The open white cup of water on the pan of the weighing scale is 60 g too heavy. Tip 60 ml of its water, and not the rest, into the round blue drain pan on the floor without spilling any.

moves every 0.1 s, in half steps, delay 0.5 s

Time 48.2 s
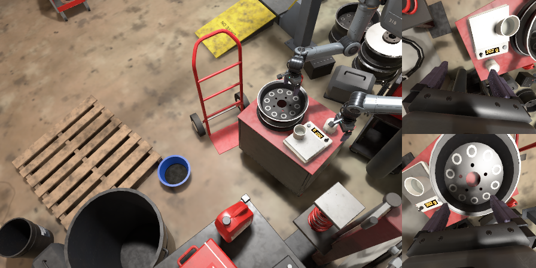C562 R587885522499600497460502592094e666836554 L637870436499600500484500599094e698774407

hold
R503498492500502503500 L500490500
R507494479498502507500 L500476500499498504500
R512488461497506511500 L501454499497494508500
R521482441495510518500 L506434497496492510500e520454475
R528476423494512525500 L506414497496492513500e517432475
R531472411494512528500 L506400500494490514500e523416475
R534470406492512530500 L506394500494490514500e520408481
R534470403491512528500e414484552 L504394499495490515500e523404486
R537470403491514528500 L506394497495490515500e528402492
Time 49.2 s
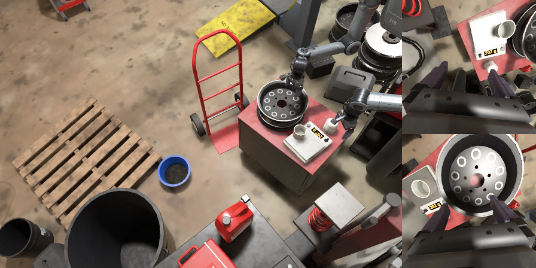C562 R590883516492600496463501593094e667837556 L637863436495600498481501598094e700771405

R538470404491514528500 L509394497494490514500e528402500
R533472413492512527500 L506392497494490514500e530410505
R528474423495512524500 L504392499494490514500e532412510
R522478440495508518500 L506392497495488515500e537418512
R516486456496506513500 L509392497494488517500e542416518
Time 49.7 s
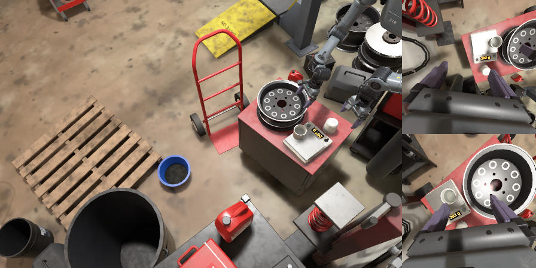C562 R599875491464593492475498597094e654836574 L639835435481598492471502596094e706748399

R509492478497504508500 L506392500493490515500e543412525
L506394500494490514500e548414532
L506392500495490515500e549428531
L507392499495490515500e552436531
L506400497494490514500e549440533
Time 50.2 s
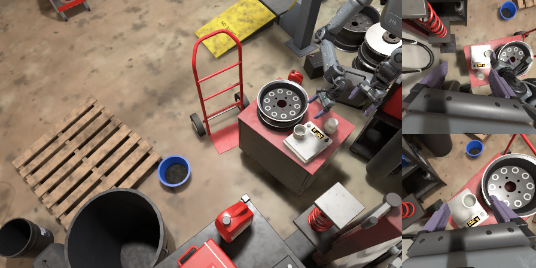C562 R607869470444582492486500599094e632826564 L640805435468593484461502592094e716723400

L506410497496490513500e542454529
L504430499496492510500
L501450499496496507500e521478516
L500472500499498504500e517484514
L500488500
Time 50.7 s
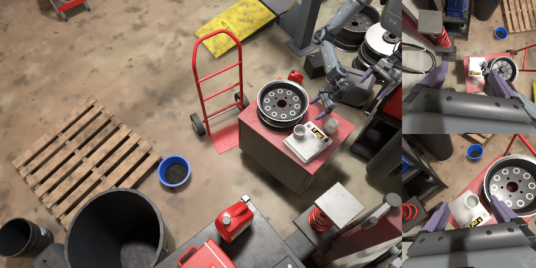C562 R608868469442581492487500599094e630824561 L642775434456586475452501588094e729701408

hold
hold
hold
R500504500 L500504500
R500514500e500512500 L500514500e500512500
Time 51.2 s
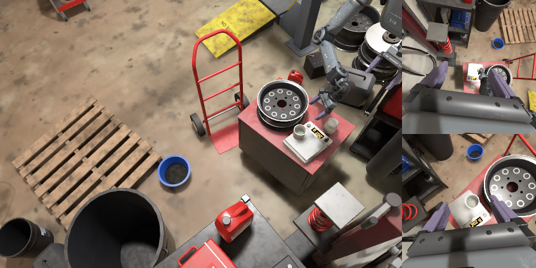C562 R608868469442581492487500599094e630824561 L643760434451582470447500585094e737693414

R500526500e500528500 L500528500e500526500
R500536500e500538500 L500538500e500538500
R500546500e500540500 L500546500e499542499
R500552500e497540500 L500552500e497546497
R500550500e497540500 L500550500e497546497
R500544500e500542500 L500542500e499542499
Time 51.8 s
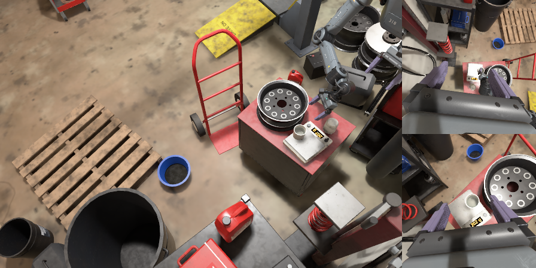C562 R608869468442581492487500599094e630825561 L643761434451582470447500585094e737694415

R500540500e500542500 L500540500e500540500
R500538500e501542501 L500540500e500540500
R500540500e500542500 L500540500e500540500
R500540500e500542500 L500538500e500540500
R500540500e500542500 L500540500e500540500
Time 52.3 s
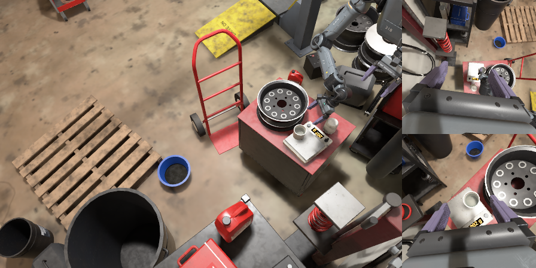C562 R608882469442581492487500599094e630836561 L643774434451582470447500585094e737705414

R500540500e500542500 L500542500e500540500
R500540500e500542500 L500542500e500542500
R500540500e500542500 L500538500e500542500
R500536500e503542500 L500534500e501540501
R500526500e504542499 L501528499e506536503
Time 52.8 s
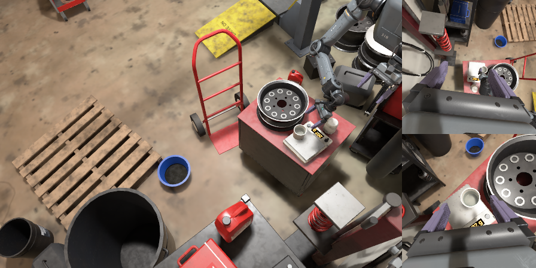C562 R608893469442581492487500599094e630848561 L643785434451582470447500585094e737717414

R501514499e503526500 L501516499e503522503
L500504500
hold
hold
R499502501
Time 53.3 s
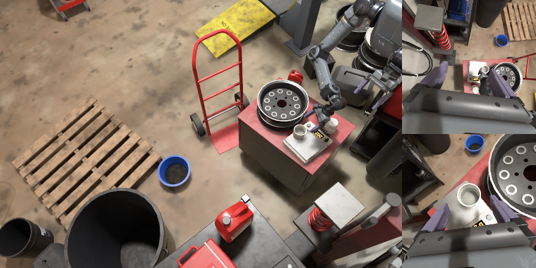C562 R608904469442581492487500599094e630859561 L643796434451582470447500585094e737728414

hold
R497508500
R493520498
R484536498
R477552497
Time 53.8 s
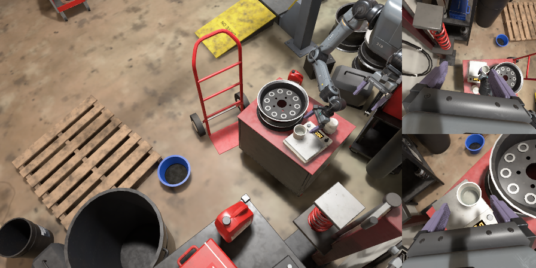C562 R608906468442581492487500599094e630862561 L643798434451582470447500585094e737731415

R473564498
R475566497
R477560497
R483548497
R486536497
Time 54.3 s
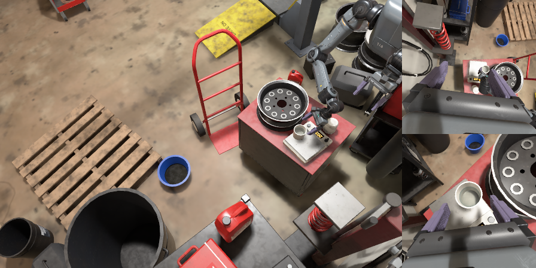C562 R606912468441581492487500599094e628861561 L643798434451582470447500585094e737731415

R489528500501498499500
R492518500
R497508500
hold
hold
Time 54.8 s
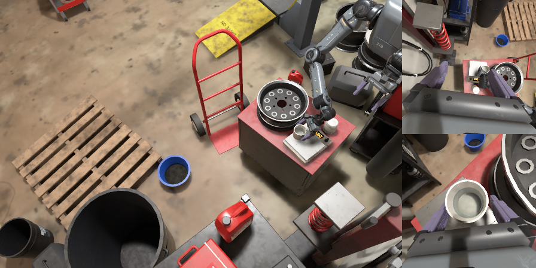C562 R599928467441581492487500599094e624857557 L643798434451582470447500585094e737731415

hold
R500500500500500500460
R500500500500500500460
R500500500500500500460
hold
R500500500500500500460
R500500500500500500490
R500498500500500500490
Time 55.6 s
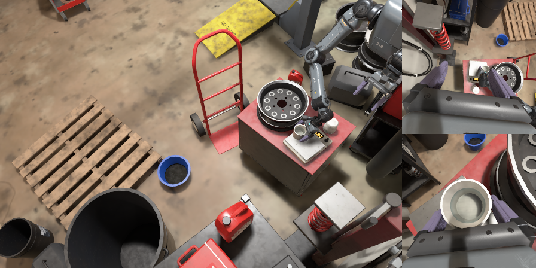C562 R598931467442581492486500599094e624857556 L643798434451582470447500585094e737731415

R500488500500500500490
R500472497
R500448494
R502428493
R503410492
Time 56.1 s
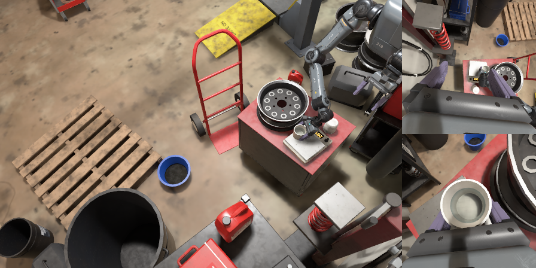C562 R598931467442581492486500599074e624857556 L643798434451582470447500585094e737731415

R501402496
R495408518
R491422545
R485450565
R483476569
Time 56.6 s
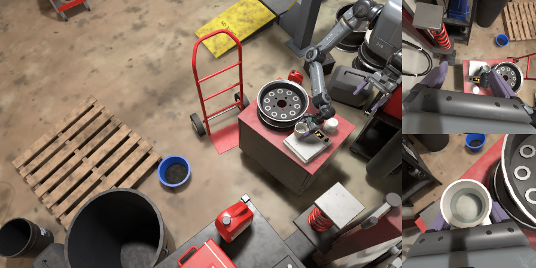C562 R598920466442581492486500599074e625858558 L643798434451582470447500585094e737731415

R488490554500502500500
R492494535
R495496515
hold
R500500500
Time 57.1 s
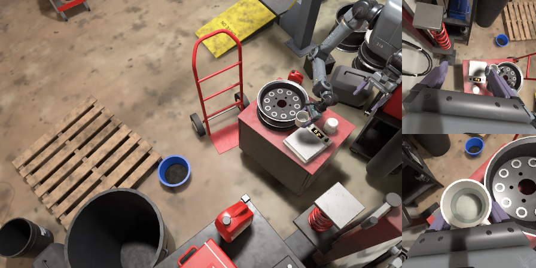C562 R597899474442581492486500599074e632864566 L643798434451582470447500585094e737731414

hold
hold
hold
B501499500
B503497502
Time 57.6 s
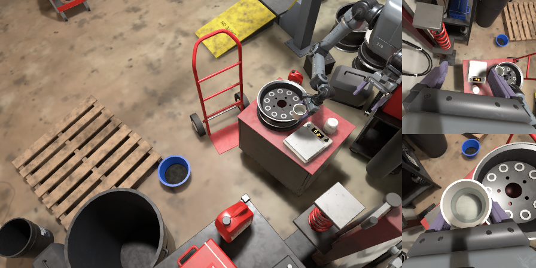C562 R595897483442581492487500599074e634866573 L643798434451582470447500585094e737731415

B506493504
B510489505
B514485507
B517481509
B520478511
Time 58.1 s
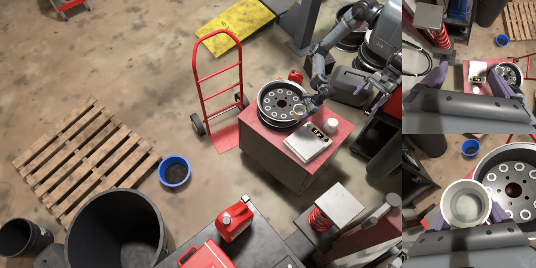C562 R595897483442581492487500599074e634866573 L643798434451582470447500585094e737731415

B523475512
B526472514
B528469516
B531466517
B534463518
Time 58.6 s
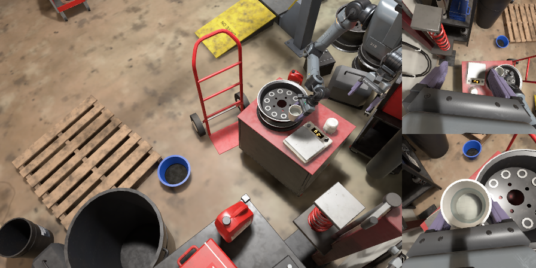C562 R587897482442581491484500599074e624866573 L637798434452582469445500584094e731731417

B537460519
B539457521
B541456522
B543454523
B545452524
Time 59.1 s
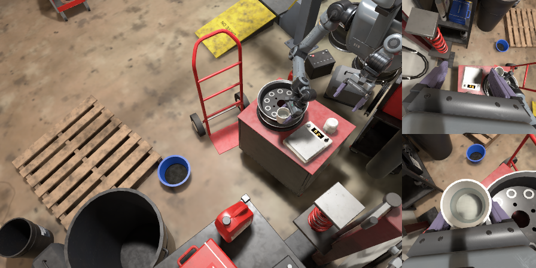C562 R568897479443581488479500598074e600866572 L620798434454582466441500581094e716731422

B546450525
B547449525
B548448525
B549448526
B550447527
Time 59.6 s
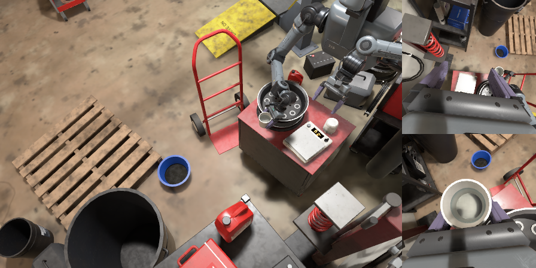C562 R541897472444581483471500596074e565866567 L597798432457582463434500575094e692731427

B550447527
B550447527
B550447526
B549447526
B548447526
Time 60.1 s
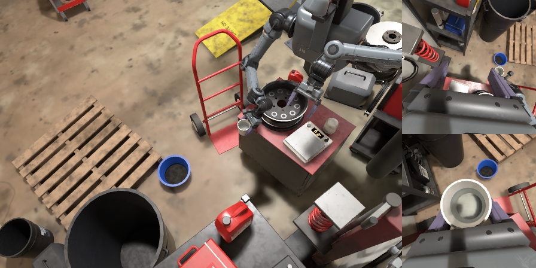C562 R509897462446581478462500592074e524866559 L568798427460582459427500569094e664731432

B548448526
B547450525
B545452524
B543454523
B542455522
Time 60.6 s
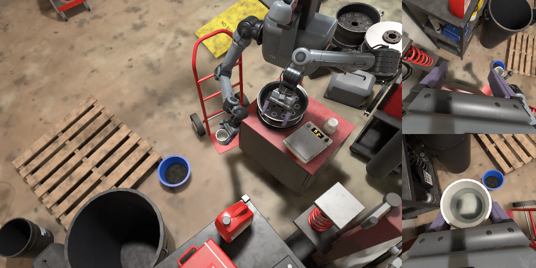C562 R477897447449581472452500588074e482866545 L539798418465582455421500561094e634731433

B540457521
B537459520
B535462519
B533465518
B530468516
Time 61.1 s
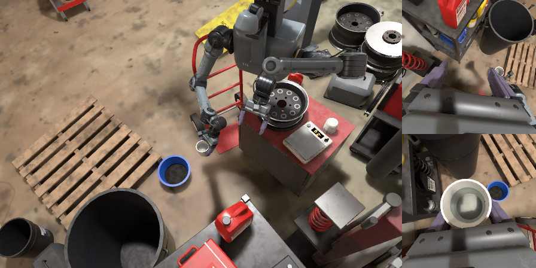C562 R448897430452581468444500583074e444866528 L514798408469582452415500553094e607731432

B526470514
B523474513
B521477511
B518481509
R501498499499500501500 B515484508
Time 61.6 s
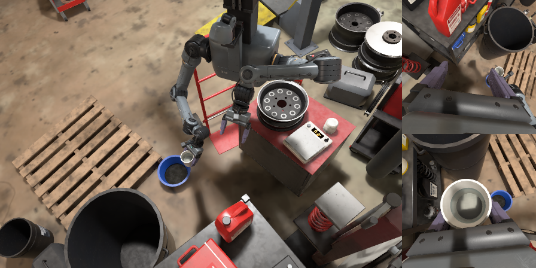C562 R427897415454581464438500578074e415866513 L494798398473582449411500546094e585731429

B511488506
B507491504
B504495503
hold
hold
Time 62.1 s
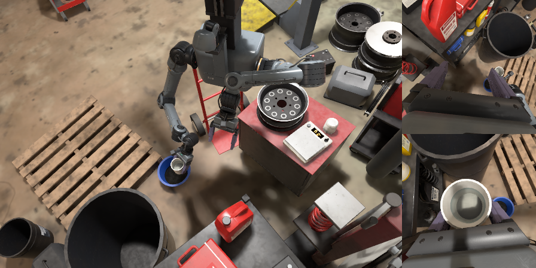C562 R414897405456581462434500576074e398866502 L482798391476582448409500542094e571731426

hold
hold
hold
hold
hold
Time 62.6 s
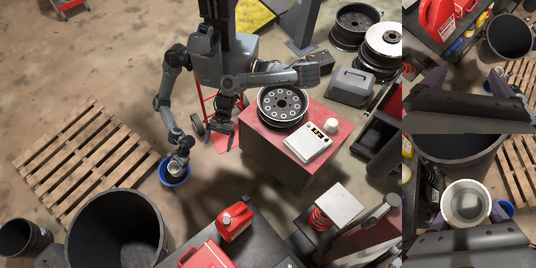C562 R411897402456581461433500574074e392865498 L478798388477582448409500541094e567731425

R496510510
R490524521500502500500
R481542538
R475556549500504500500
R469568557500504500500
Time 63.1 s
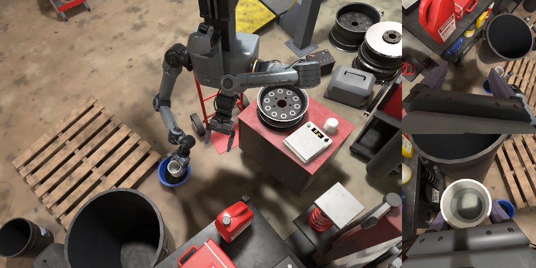C562 R411897402456581461433500575074e392865498 L479798389477582448409500541094e568731425

R466574563500504500500
R466576566500504500500
R468578567501504499500
R468578567501506499500
R468578567500506500500
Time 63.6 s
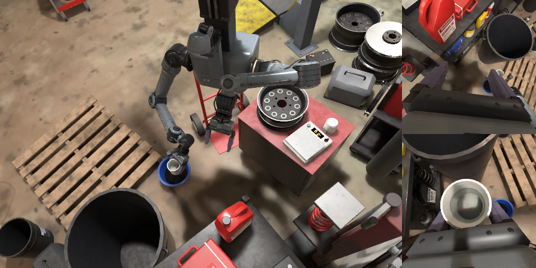C562 R407906409455581462435500576074e384863504 L479798389477582448409500541094e568731425

R465578567500504500500
R465576567500504500500
R466576569503504500500
R469578569503504500500
R468578567500506500500
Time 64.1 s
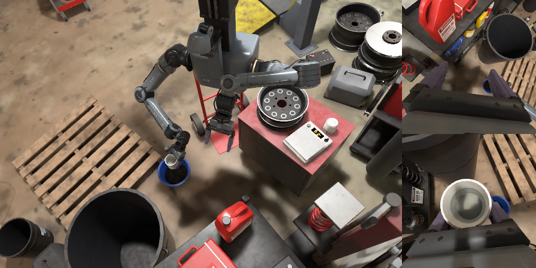C562 R398927427454581464438500579074e367849507 L479798389477582448409500541094e568731425

R466576566
R466576569500504500500
R466576569500506500500
R469576569500506500500
R469574566500504500500
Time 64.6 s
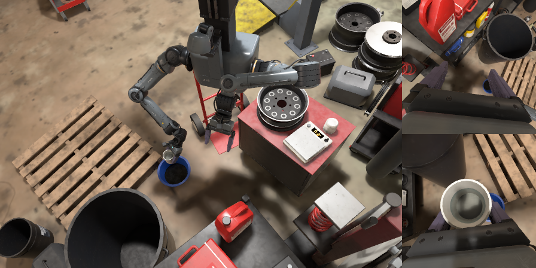C562 R388949446452581466442499581074e362842504 L479798389477582448409500541094e567731425

R472568560500504500500
R474560553
R481546541500502500500
R487528527500502500500
R493512513
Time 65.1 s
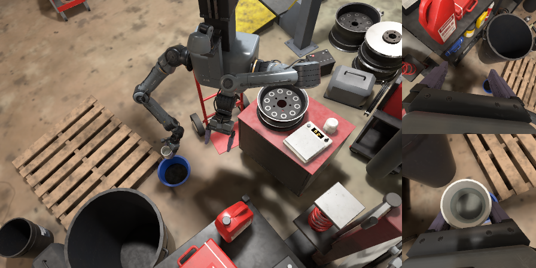C562 R378971464450581468446500584074e367849506 L479798389477582448409500541094e567731425

hold
hold
hold
hold
hold
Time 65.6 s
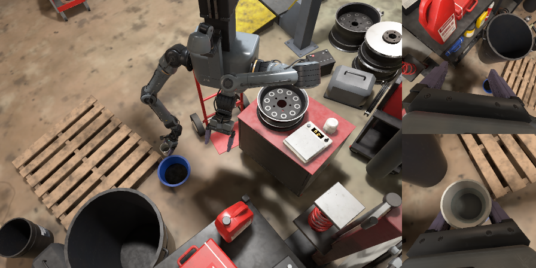C562 R372986477450581470448500586074e374856509 L479798389477582448409500541094e567731425

R500504500 L500504500
R500512500e500512503 L500512500e500512500
R501520499e497522503 L500520500e500522500
R501526501e496528501 L500528500e501530501
R499534501e497534500 L500534500e500536500
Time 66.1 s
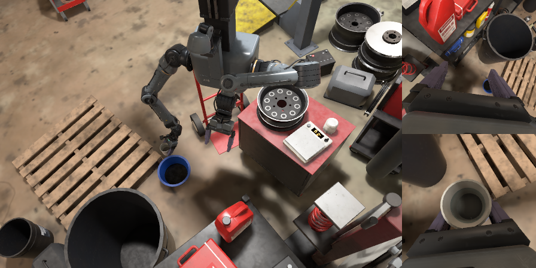C562 R372986477450581470449500586074e374857509 L479798388477582448409500541094e567731425

R500542500e501542501 L500542500e500542500
R500548500e506546500 L500550500e499544499
R501552501e508548500 L500554500e499544496
R501546501e503544500 L500546500e500542497
R500538500e497538500 L500538500e500542500
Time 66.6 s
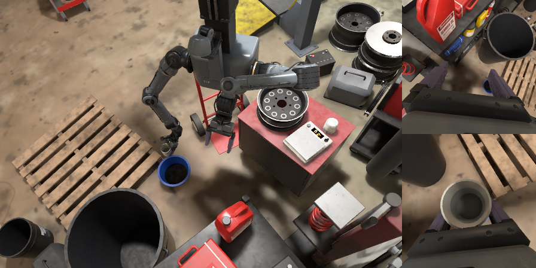C562 R372991477450581470449500586074e375861510 L479803389477582448409500541094e567735425

R499536499e497538500 L499538499e500540500
R497540500e500540500 L499542499e500540500
R500542500e500540500 L500542500e500540500
R501538501e497540500 L501540501e500540500
R500538500e499540501 L500540500e500540500
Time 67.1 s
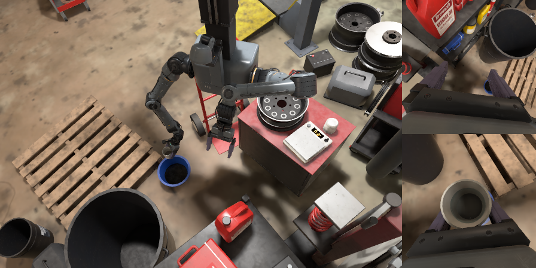C562 R372999477450581470448500586074e376874510 L479816389477582448409500541094e567747425

R499538499e499540501 L500538500e500540500
R500540500e500540500 L500540500e499542499
R500540500e499540499 L500540500e500540500
R500538500e497538500 L500540500e500540500
R500538500e499540501 L500540500e500540500
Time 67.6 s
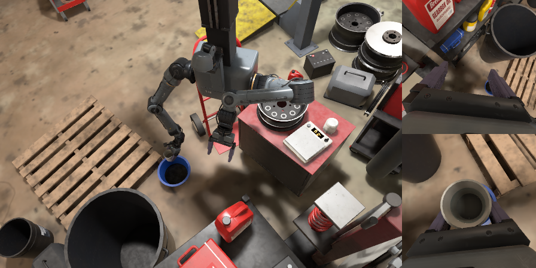C562 R372999477450581470448500586074e376885509 L479827388477582448409500541094e567758425

R500538500e499538501 L500540500e500540500
R500540500e500540500 L500540500e500540500
R500538500e497538500 L500538500e500540500
R500538500e497538500 L499538499e500540500
R499538499e497538500 L499540499e500540500
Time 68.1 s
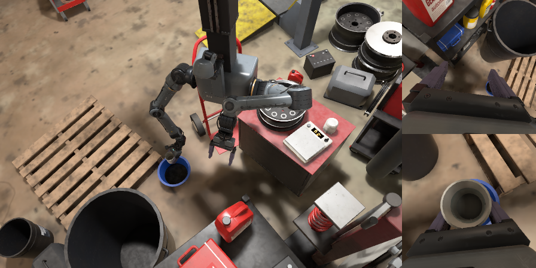C562 R372999477450581470448500586074e376896510 L479838389477582448409500541094e567770425

R499542501e500540500 L500542500e500540500
R500540500e499540501 L500540500e500540500
R501540501e500540500 L500542500e500542500
R500538500e497540500 L499540501e500540500
R499540499e500540500 L500540500e500540500
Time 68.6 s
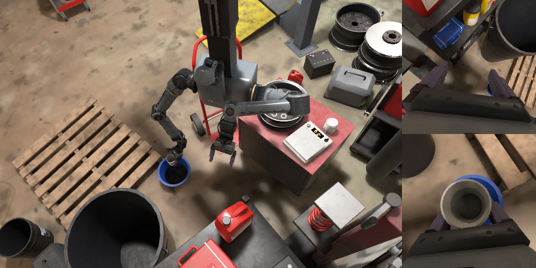C562 R372999477450581470449500586074e376907510 L479849388477582448409500541094e567781425

R499538499e500538500 L500538500e500540500
R500536500e497536500 L500538500e500538500
R500530500e492532500 L500532500e501536504
R499522501e489526503 L500524500e501532504
R499514501e493516501 L500514500e500520503
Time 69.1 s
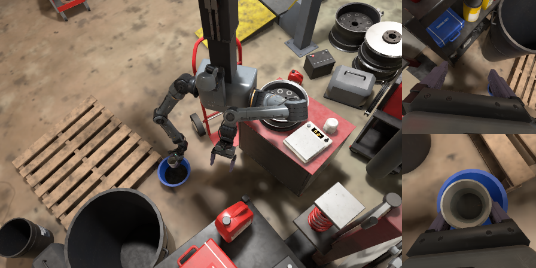C562 R372999477450581470448500586074e376919510 L479861389477582448409500541094e567792425

hold
hold
hold
hold
hold
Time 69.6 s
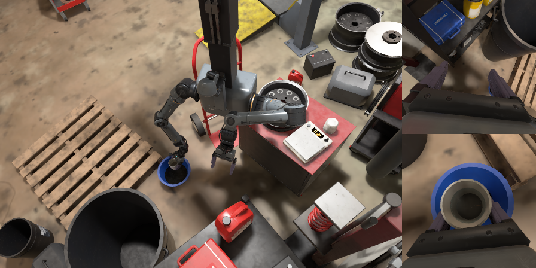C562 R372999477450581470449500586074e375928510 L479870388477582448409500541094e567803425

R503500503506500492500
R507502504510500485500
R507510502515500478500
R508522500517500472500
R508530500518500469500
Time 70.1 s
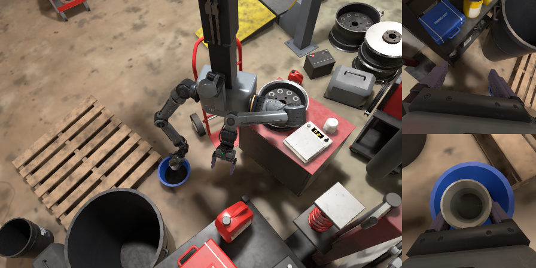C562 R372999477450581470449500586074e374929510 L479871388477582448409500541094e568803425

R510536502519500468500
R508534503519500468500
R507526502519500471500
R507514502519500471500
R506502503518500469500
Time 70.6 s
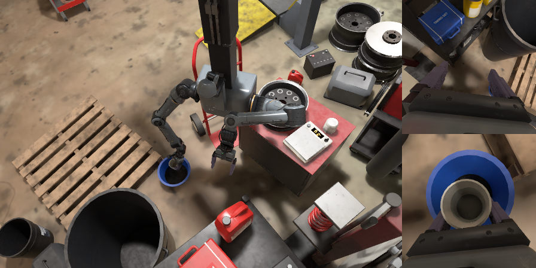C562 R374999478463591479448499586074e371926510 L479871389477582448409500541094e568803425

R504494501513500476500
R501490501510500485500
R501490501507500487500
R503492500507500487500
R501492501507500490500
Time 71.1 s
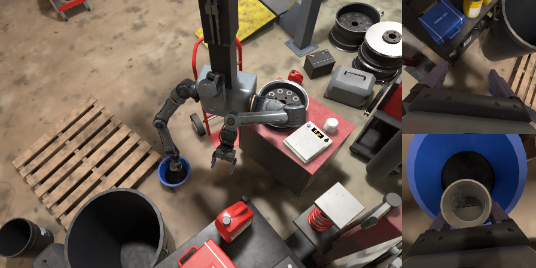C562 R376999479492600496448499585074e375928505 L479871389477582448409500541094e568803425

R503492500507500490500
R500494500506500489500
R500494500506500489500
R499492501506500492500
R500492500506500492500
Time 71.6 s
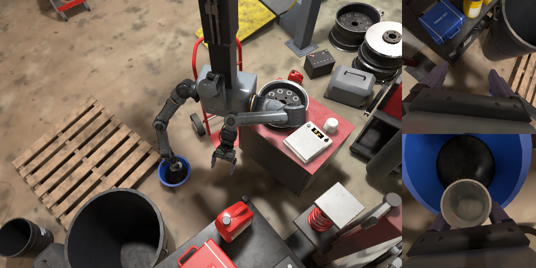C562 R377999479509599506448499586074e375928501 L479871389477582448409500541094e568803425

R500494500506500492500
R500494500504500493500
R500494500504500493500
R499494501504500493500
R500496500504500493500
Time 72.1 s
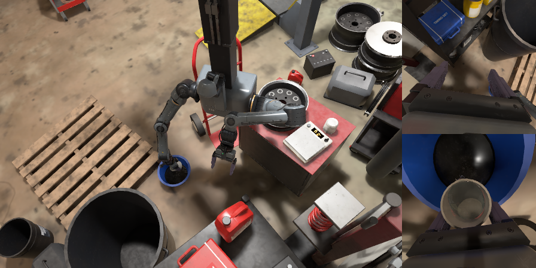C562 R378999479519597512448499586074e377928498 L479871389477582448409500541094e568803425

R500496500503500494500
R500496500503500494500
R499496501503500494500
hold
hold
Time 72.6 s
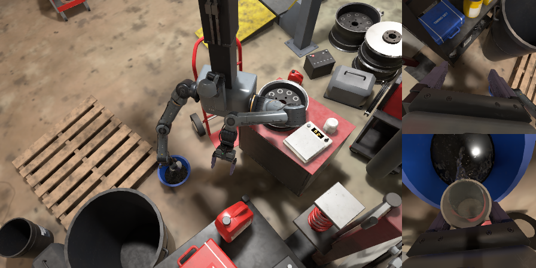C562 R378999480526595517448499586074e380929494 L479871388477582448409500541094e568803425

hold
hold
hold
hold
hold
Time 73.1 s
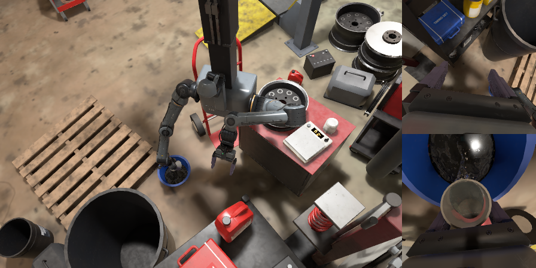C562 R378999480531593519448500586074e385931492 L479871388477582448409500541094e568803425

hold
hold
R500500500500500503500
R500506500496500510500
R497512500490500515500
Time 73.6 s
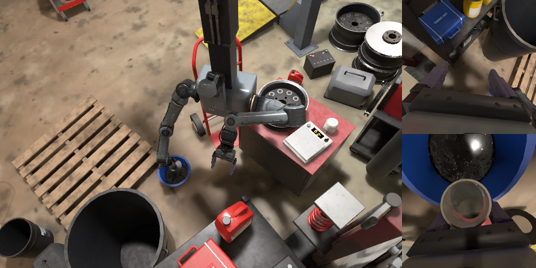C562 R378999480531593519448499586074e385931492 L479871388477582448409500541094e568803425

R496516501485500522500
R496518499483500528500
R496518496481500532500
R496518496481500532500
R494510494481500532500
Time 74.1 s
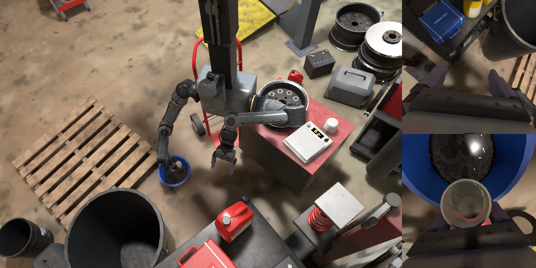C562 R378999479527594518448499586074e382930493 L479871388477582448409500541094e568803425

R494500494481500532500
R497476489481500529500
R503452480481498529500
R506428466481498532500
R512414455482498531500 L499500499
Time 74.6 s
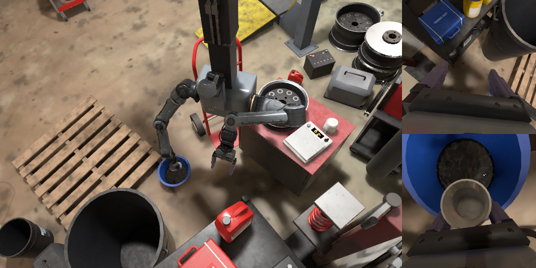C562 R376999479502600502448499586074e375928504 L479871389477582448409500541094e568803425

R514424456485498525500
R511440462487498518500
R511450465490496515500
R511448465491496517500
R515438452490496515500
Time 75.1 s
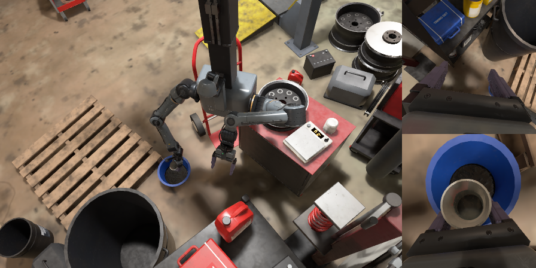C562 R377999474472595484448499585074e369924510 L479871389476582448409500541094e568803425

R522426440491496514500e491480470 L500500500
R525422434494496508500
R529422435497496503500
R528422440499496501500
R529422441500496500500
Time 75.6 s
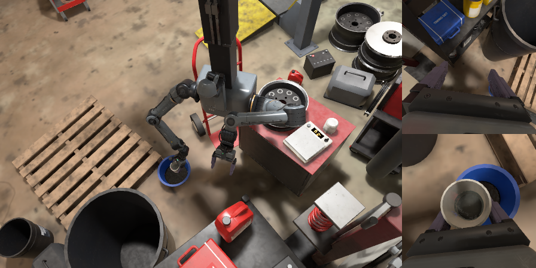C562 R380999464456585473446499584074e365919509 L479871389477582448409500541094e567803425

R531424440500496500500
R532422438500496500500
R532420436500496500500
R529422438500496500500
R529422438499496501500
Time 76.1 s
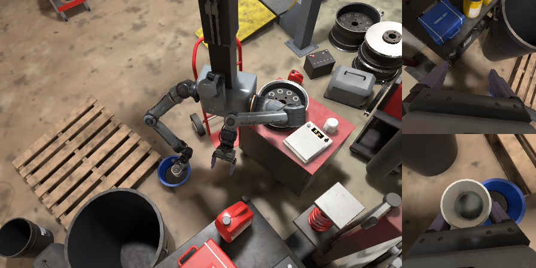C562 R388999447452581467442499582074e361914505 L479871388477582448409500541094e567803425

R531420437499496501500
R529418435500496500500
R529420438500496500500
R529420438499496501500
R527420438
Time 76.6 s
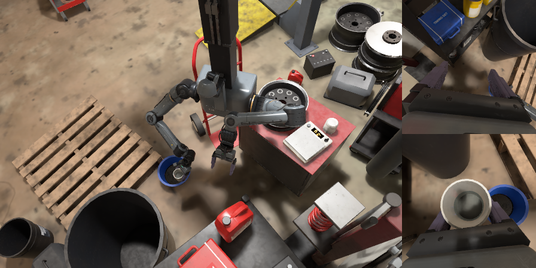C562 R397999430454581465439499579074e366921510 L479871388477582448409500541094e567803425

R524428444499498501500
R523438452499496501500
R518456466
R510472479
R504486490
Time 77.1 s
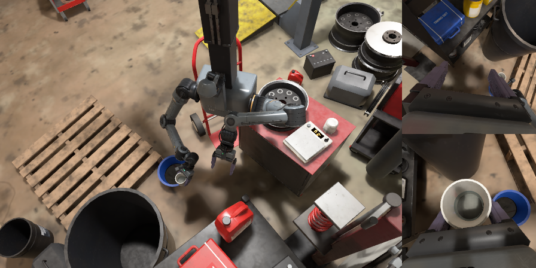C562 R405977414455582463435499576074e386937508 L479871389477582448409500541094e567803425

R501494496
hold
hold
hold
R500496500e496496504 L500496500
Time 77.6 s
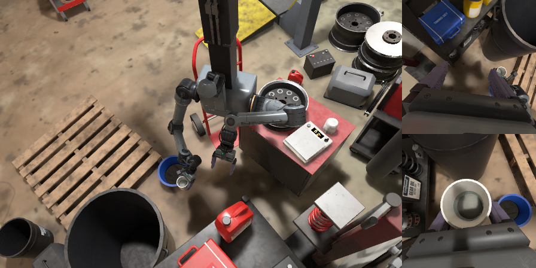C562 R411963402455581462434499575074e399941498 L479871388477582448409500541094e567803425

R500486500e497488503 L500486500e500488500
R500476500e500478503 L500476500e500478500
R500468500e500468503 L500470500e500468500
R500462500e501462501 L500462500e500462500
R500454500e504460501 L499454499e500458500
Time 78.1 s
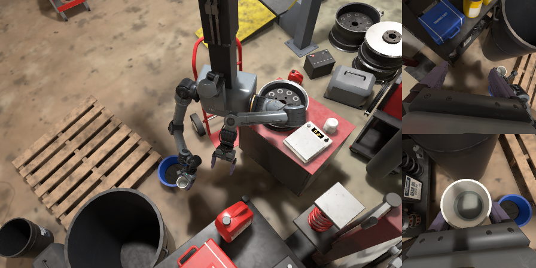C562 R411962402455581462434499575074e399941497 L479871389477582448409500541094e567803425

R500448500e508462500 L499448499e500456503
R500452500e504462501 L500452500e500458503
R500460500e500462500 L500460500e500460500
R500462500e499460501 L500462500e500462500
R499462499e499460501 L500464500e500462500
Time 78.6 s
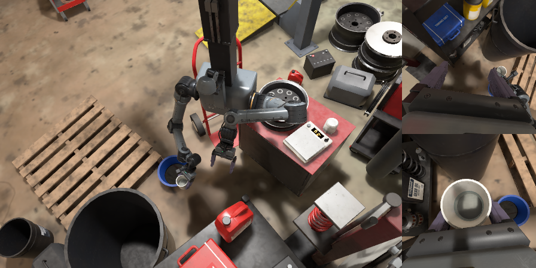C562 R411955402455581462434499575074e399934498 L479864389477582448409500541094e568797425

R499460499e501462501 L500462500e500462500
R500460500e501462501 L500462500e500462500
R500462500e500460503 L500462500e500462500
R500464500e497460503 L500464500e499462499
R500460500e500460503 L500460500e500460500
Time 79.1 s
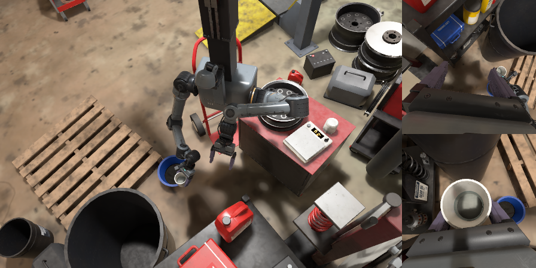C562 R411942402455581462434499575074e400923497 L479851389477582448409500541094e568785426

R500458500e501460501 L500460500e500460500
R500458500e501460501 L500458500e500460500
R500460500e499460501 L500460500e500460500
R500460500e501460501 L499460499e500460500
R500460500e499460501 L500462500e499460499
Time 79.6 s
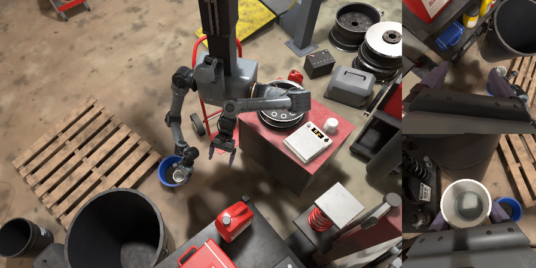C562 R411932402456581462434499575074e400912497 L479841389477582448409500541094e568774426

R500460500e499460501 L500462500e500460500
R500460500e500460500 L500460500e500460500
R500458500e501460501 L500458500e500460500
R500460500e499460501 L500460500e500460500
R500462500e499460501 L500462500e500460500
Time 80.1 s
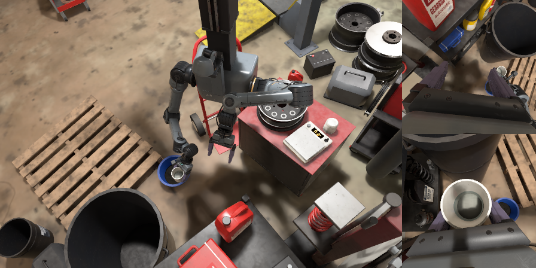C562 R411920402455581462434499575074e400901497 L479829389477582448409500541094e568763426

R500462500e500460500 L500462500e500460500
R500460500500498500500e501460501 L500462500e500460500
R500460500e499460501 L500462500e499460499
R500466500e494458500 L500468500e499462496
R499474499e492462500 L500476500e499468496
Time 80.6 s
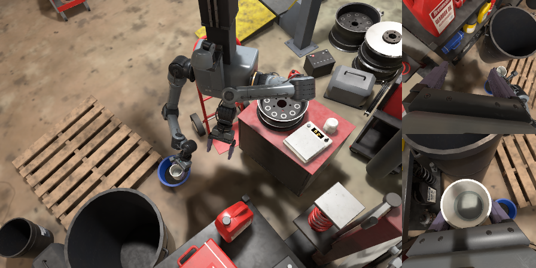C562 R411909402455581462434499575074e400890498 L479818389477582448409500541094e568752426

R499484499e494478500 L500484500e499480499
Re500494500
R501498501 L500498500
hold
hold
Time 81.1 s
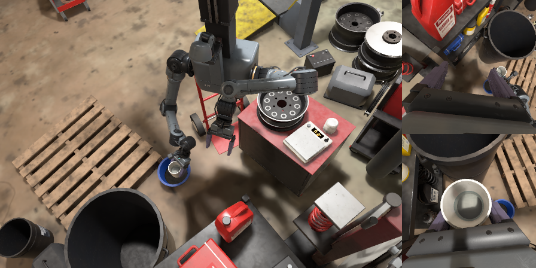C562 R411899402456581461433499575074e399879498 L479808389477582448409500541094e568741425

hold
B499501500
B497504498
B494508496
L503500500 B490512494
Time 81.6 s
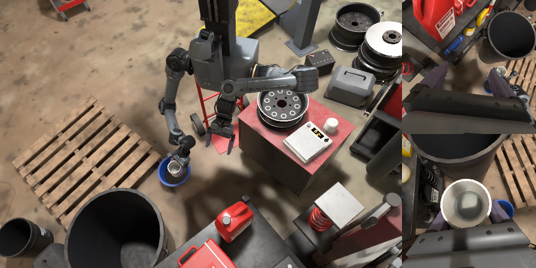C562 R411897402456581461433499574074e399876498 L479806389477582448409500541094e567739425

B487515492
B484519490
B481523488
B478527487
B475530485
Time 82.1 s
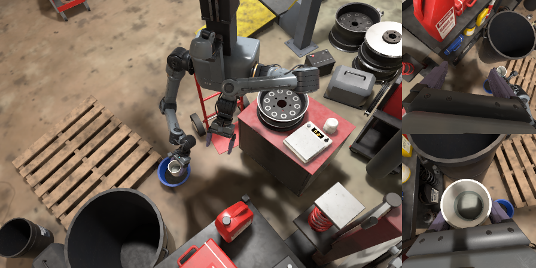C562 R412897403456581462434499575074e401876499 L480806389476582448409500541094e569739425

B472534483
B470537482
B468540480
B466543478
B463545477
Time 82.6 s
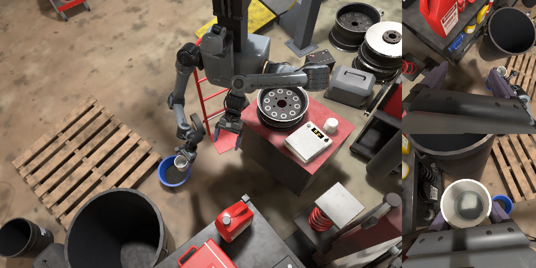C562 R422897411454581463437499577074e414876508 L489806395474582449411500545094e579739427

B461547477
B460550475
B459552474
B457553473
B456555473
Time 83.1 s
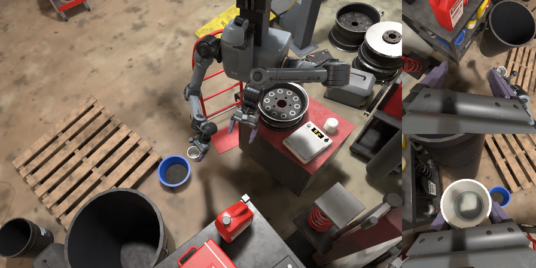C562 R440897425452581467443499582074e440876521 L506806403471582451414500551094e599739429

B455556472
B455556472
B455557472
B455558472
B454557471
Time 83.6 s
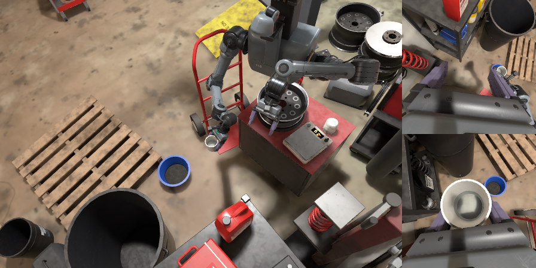C562 R467897440449581472451499587074e476876537 L530806413466582454420500559094e625739430

B454557471
B455556472
B456555473
B457554474
B458552474
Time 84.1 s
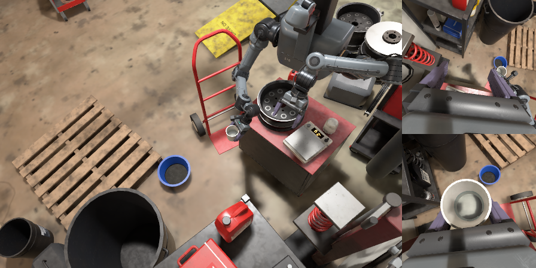C562 R498897455446581478461499592074e517876550 L558806421461582458426500568094e654739427

B460550474
B461548476
B463546477
B465544478
B467541479
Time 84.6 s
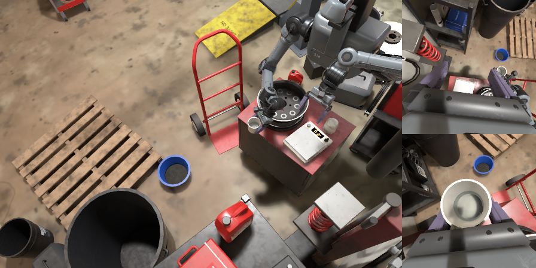C562 R530897466444581483471499596074e560876559 L586806426457582462434500575094e682739422

B469538481
B471535483
B474532484
B477528486
B480524488
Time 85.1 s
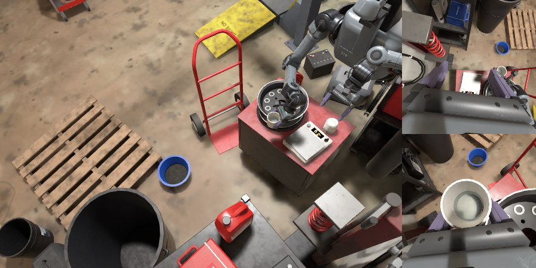C562 R558897473443581489480499598074e596876562 L610806427454582467441500581094e705739414

B483520490
B486517491
B489513493
B493509496
B496505498
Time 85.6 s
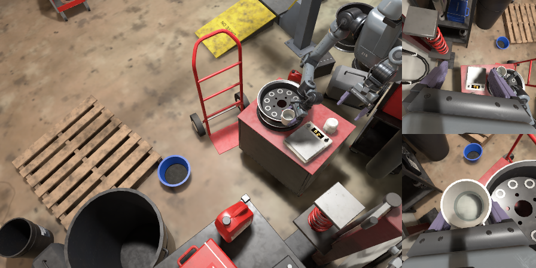C562 R579897476442581493486499599074e622876563 L628806427452582470447500585094e722739408

hold
hold
hold
hold
hold
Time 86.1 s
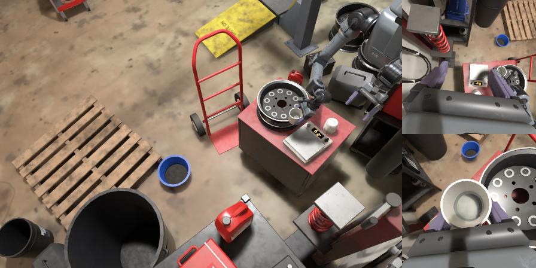C562 R589897477442581494489499599074e634876562 L636806427451582471450500586094e729739405

R509504489
R517512478500498500500
R530520460
R539532446500496500500
R541552444
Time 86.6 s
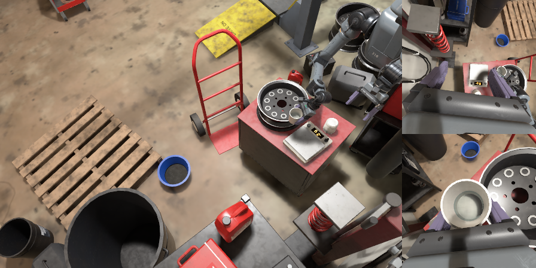C562 R588897477442581494489499599074e635876562 L636806427450582471450500586094e729739405

R533574454497496500500
R520588475
R506590494
R500576500
R499556501
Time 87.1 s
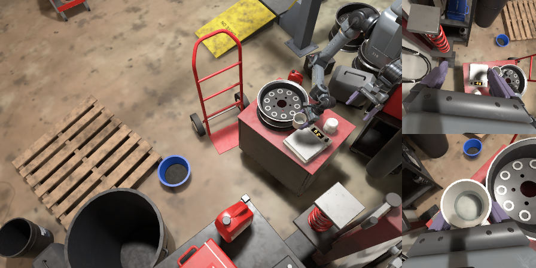C562 R595902469442581494488499599074e632874557 L636806427451582471450500586094e729739405

R500536500
R500522503
R500514500
R500512500
R500508500
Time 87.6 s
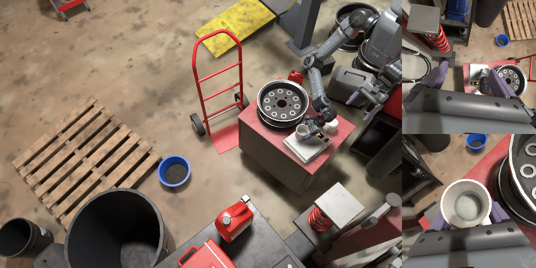C562 R600924463441581492486500599074e622867553 L636806427450582471450500586094e729739405

hold
R500502500500500500500
hold
R500500500
hold
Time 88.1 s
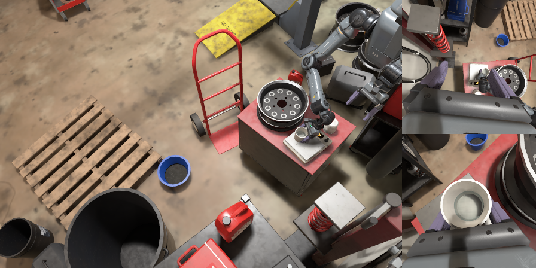C562 R599931463442581492486500599074e620865552 L636806427450582471450500586094e729739405

hold
hold
R500500500
hold
hold
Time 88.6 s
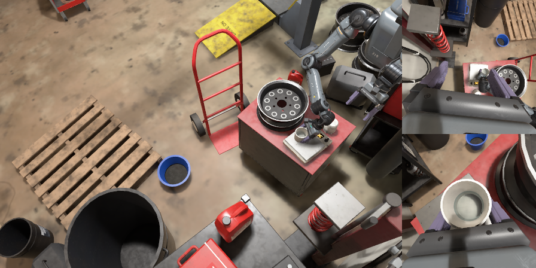C562 R599931463442581492486500599074e620865552 L636806427450582471450500586094e729739405

hold
R500500500500500500520
hold
hold
hold
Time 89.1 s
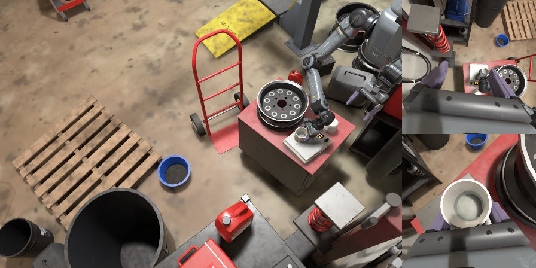C562 R599931463442581492486500599074e620865552 L636806427450582471450500586094e729739405

hold
hold
hold
R506494500
R513486502
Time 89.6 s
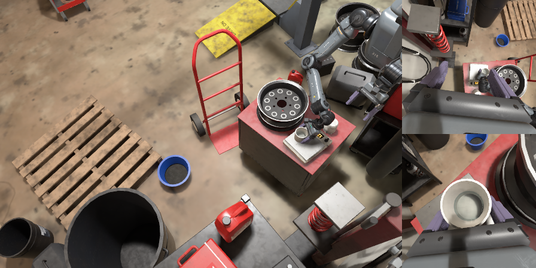C562 R599931463442581492486500599090e620865552 L636806427450582471450500586094e729739405

R525468503
R538448505
R544430505
R541416505
R532412505
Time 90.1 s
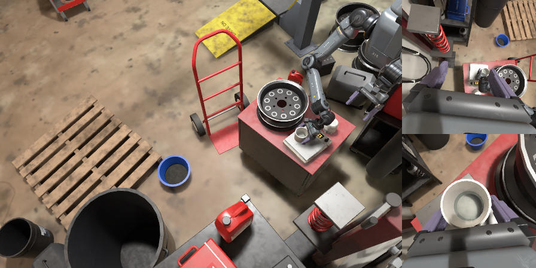C562 R600930463442581492486500599094e620865552 L636806427450582471450500586094e729739405

R525418503
R520436503
R513454502
R507474502
R501490501
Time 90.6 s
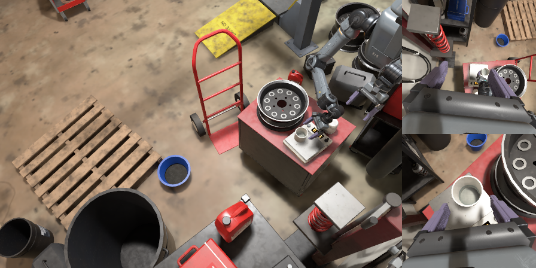C562 R609915464442581492486500599094e629872555 L636806427450582471450500586094e729739405

R500498500
hold
hold
hold
hold
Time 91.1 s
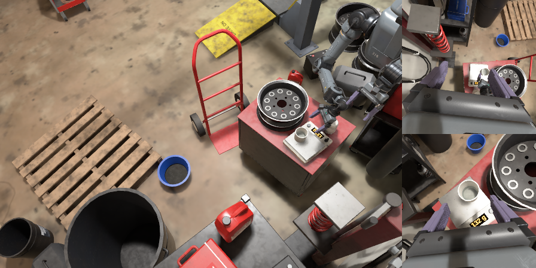C562 R614899465442581492486500599094e639877553 L636806427450582471450500586094e729739405

hold
hold
hold
hold
hold
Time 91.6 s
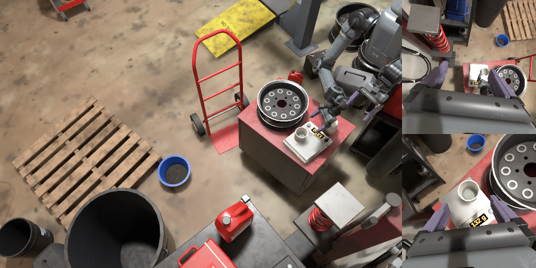C562 R614899465442581492486500599094e639877553 L636806427450582471450500586094e729739405

hold
hold
hold
hold
hold
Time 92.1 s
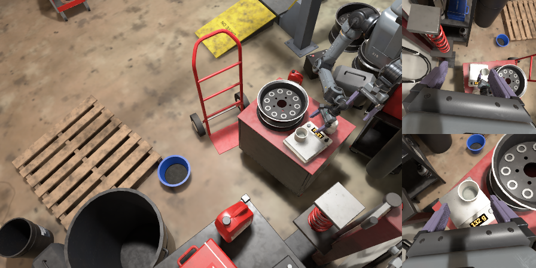C562 R614899465442581492486500599094e639877553 L636806427450582471450500586094e729739405

hold
hold
hold
hold
hold
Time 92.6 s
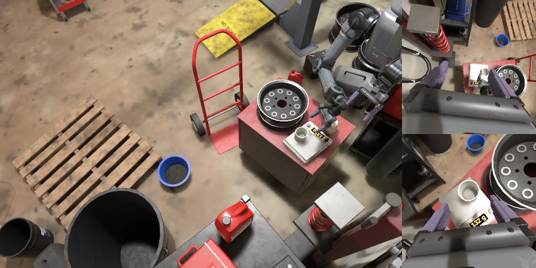C562 R614899465442581492486500599094e639877553 L636806427450582471450500586094e729739405

done
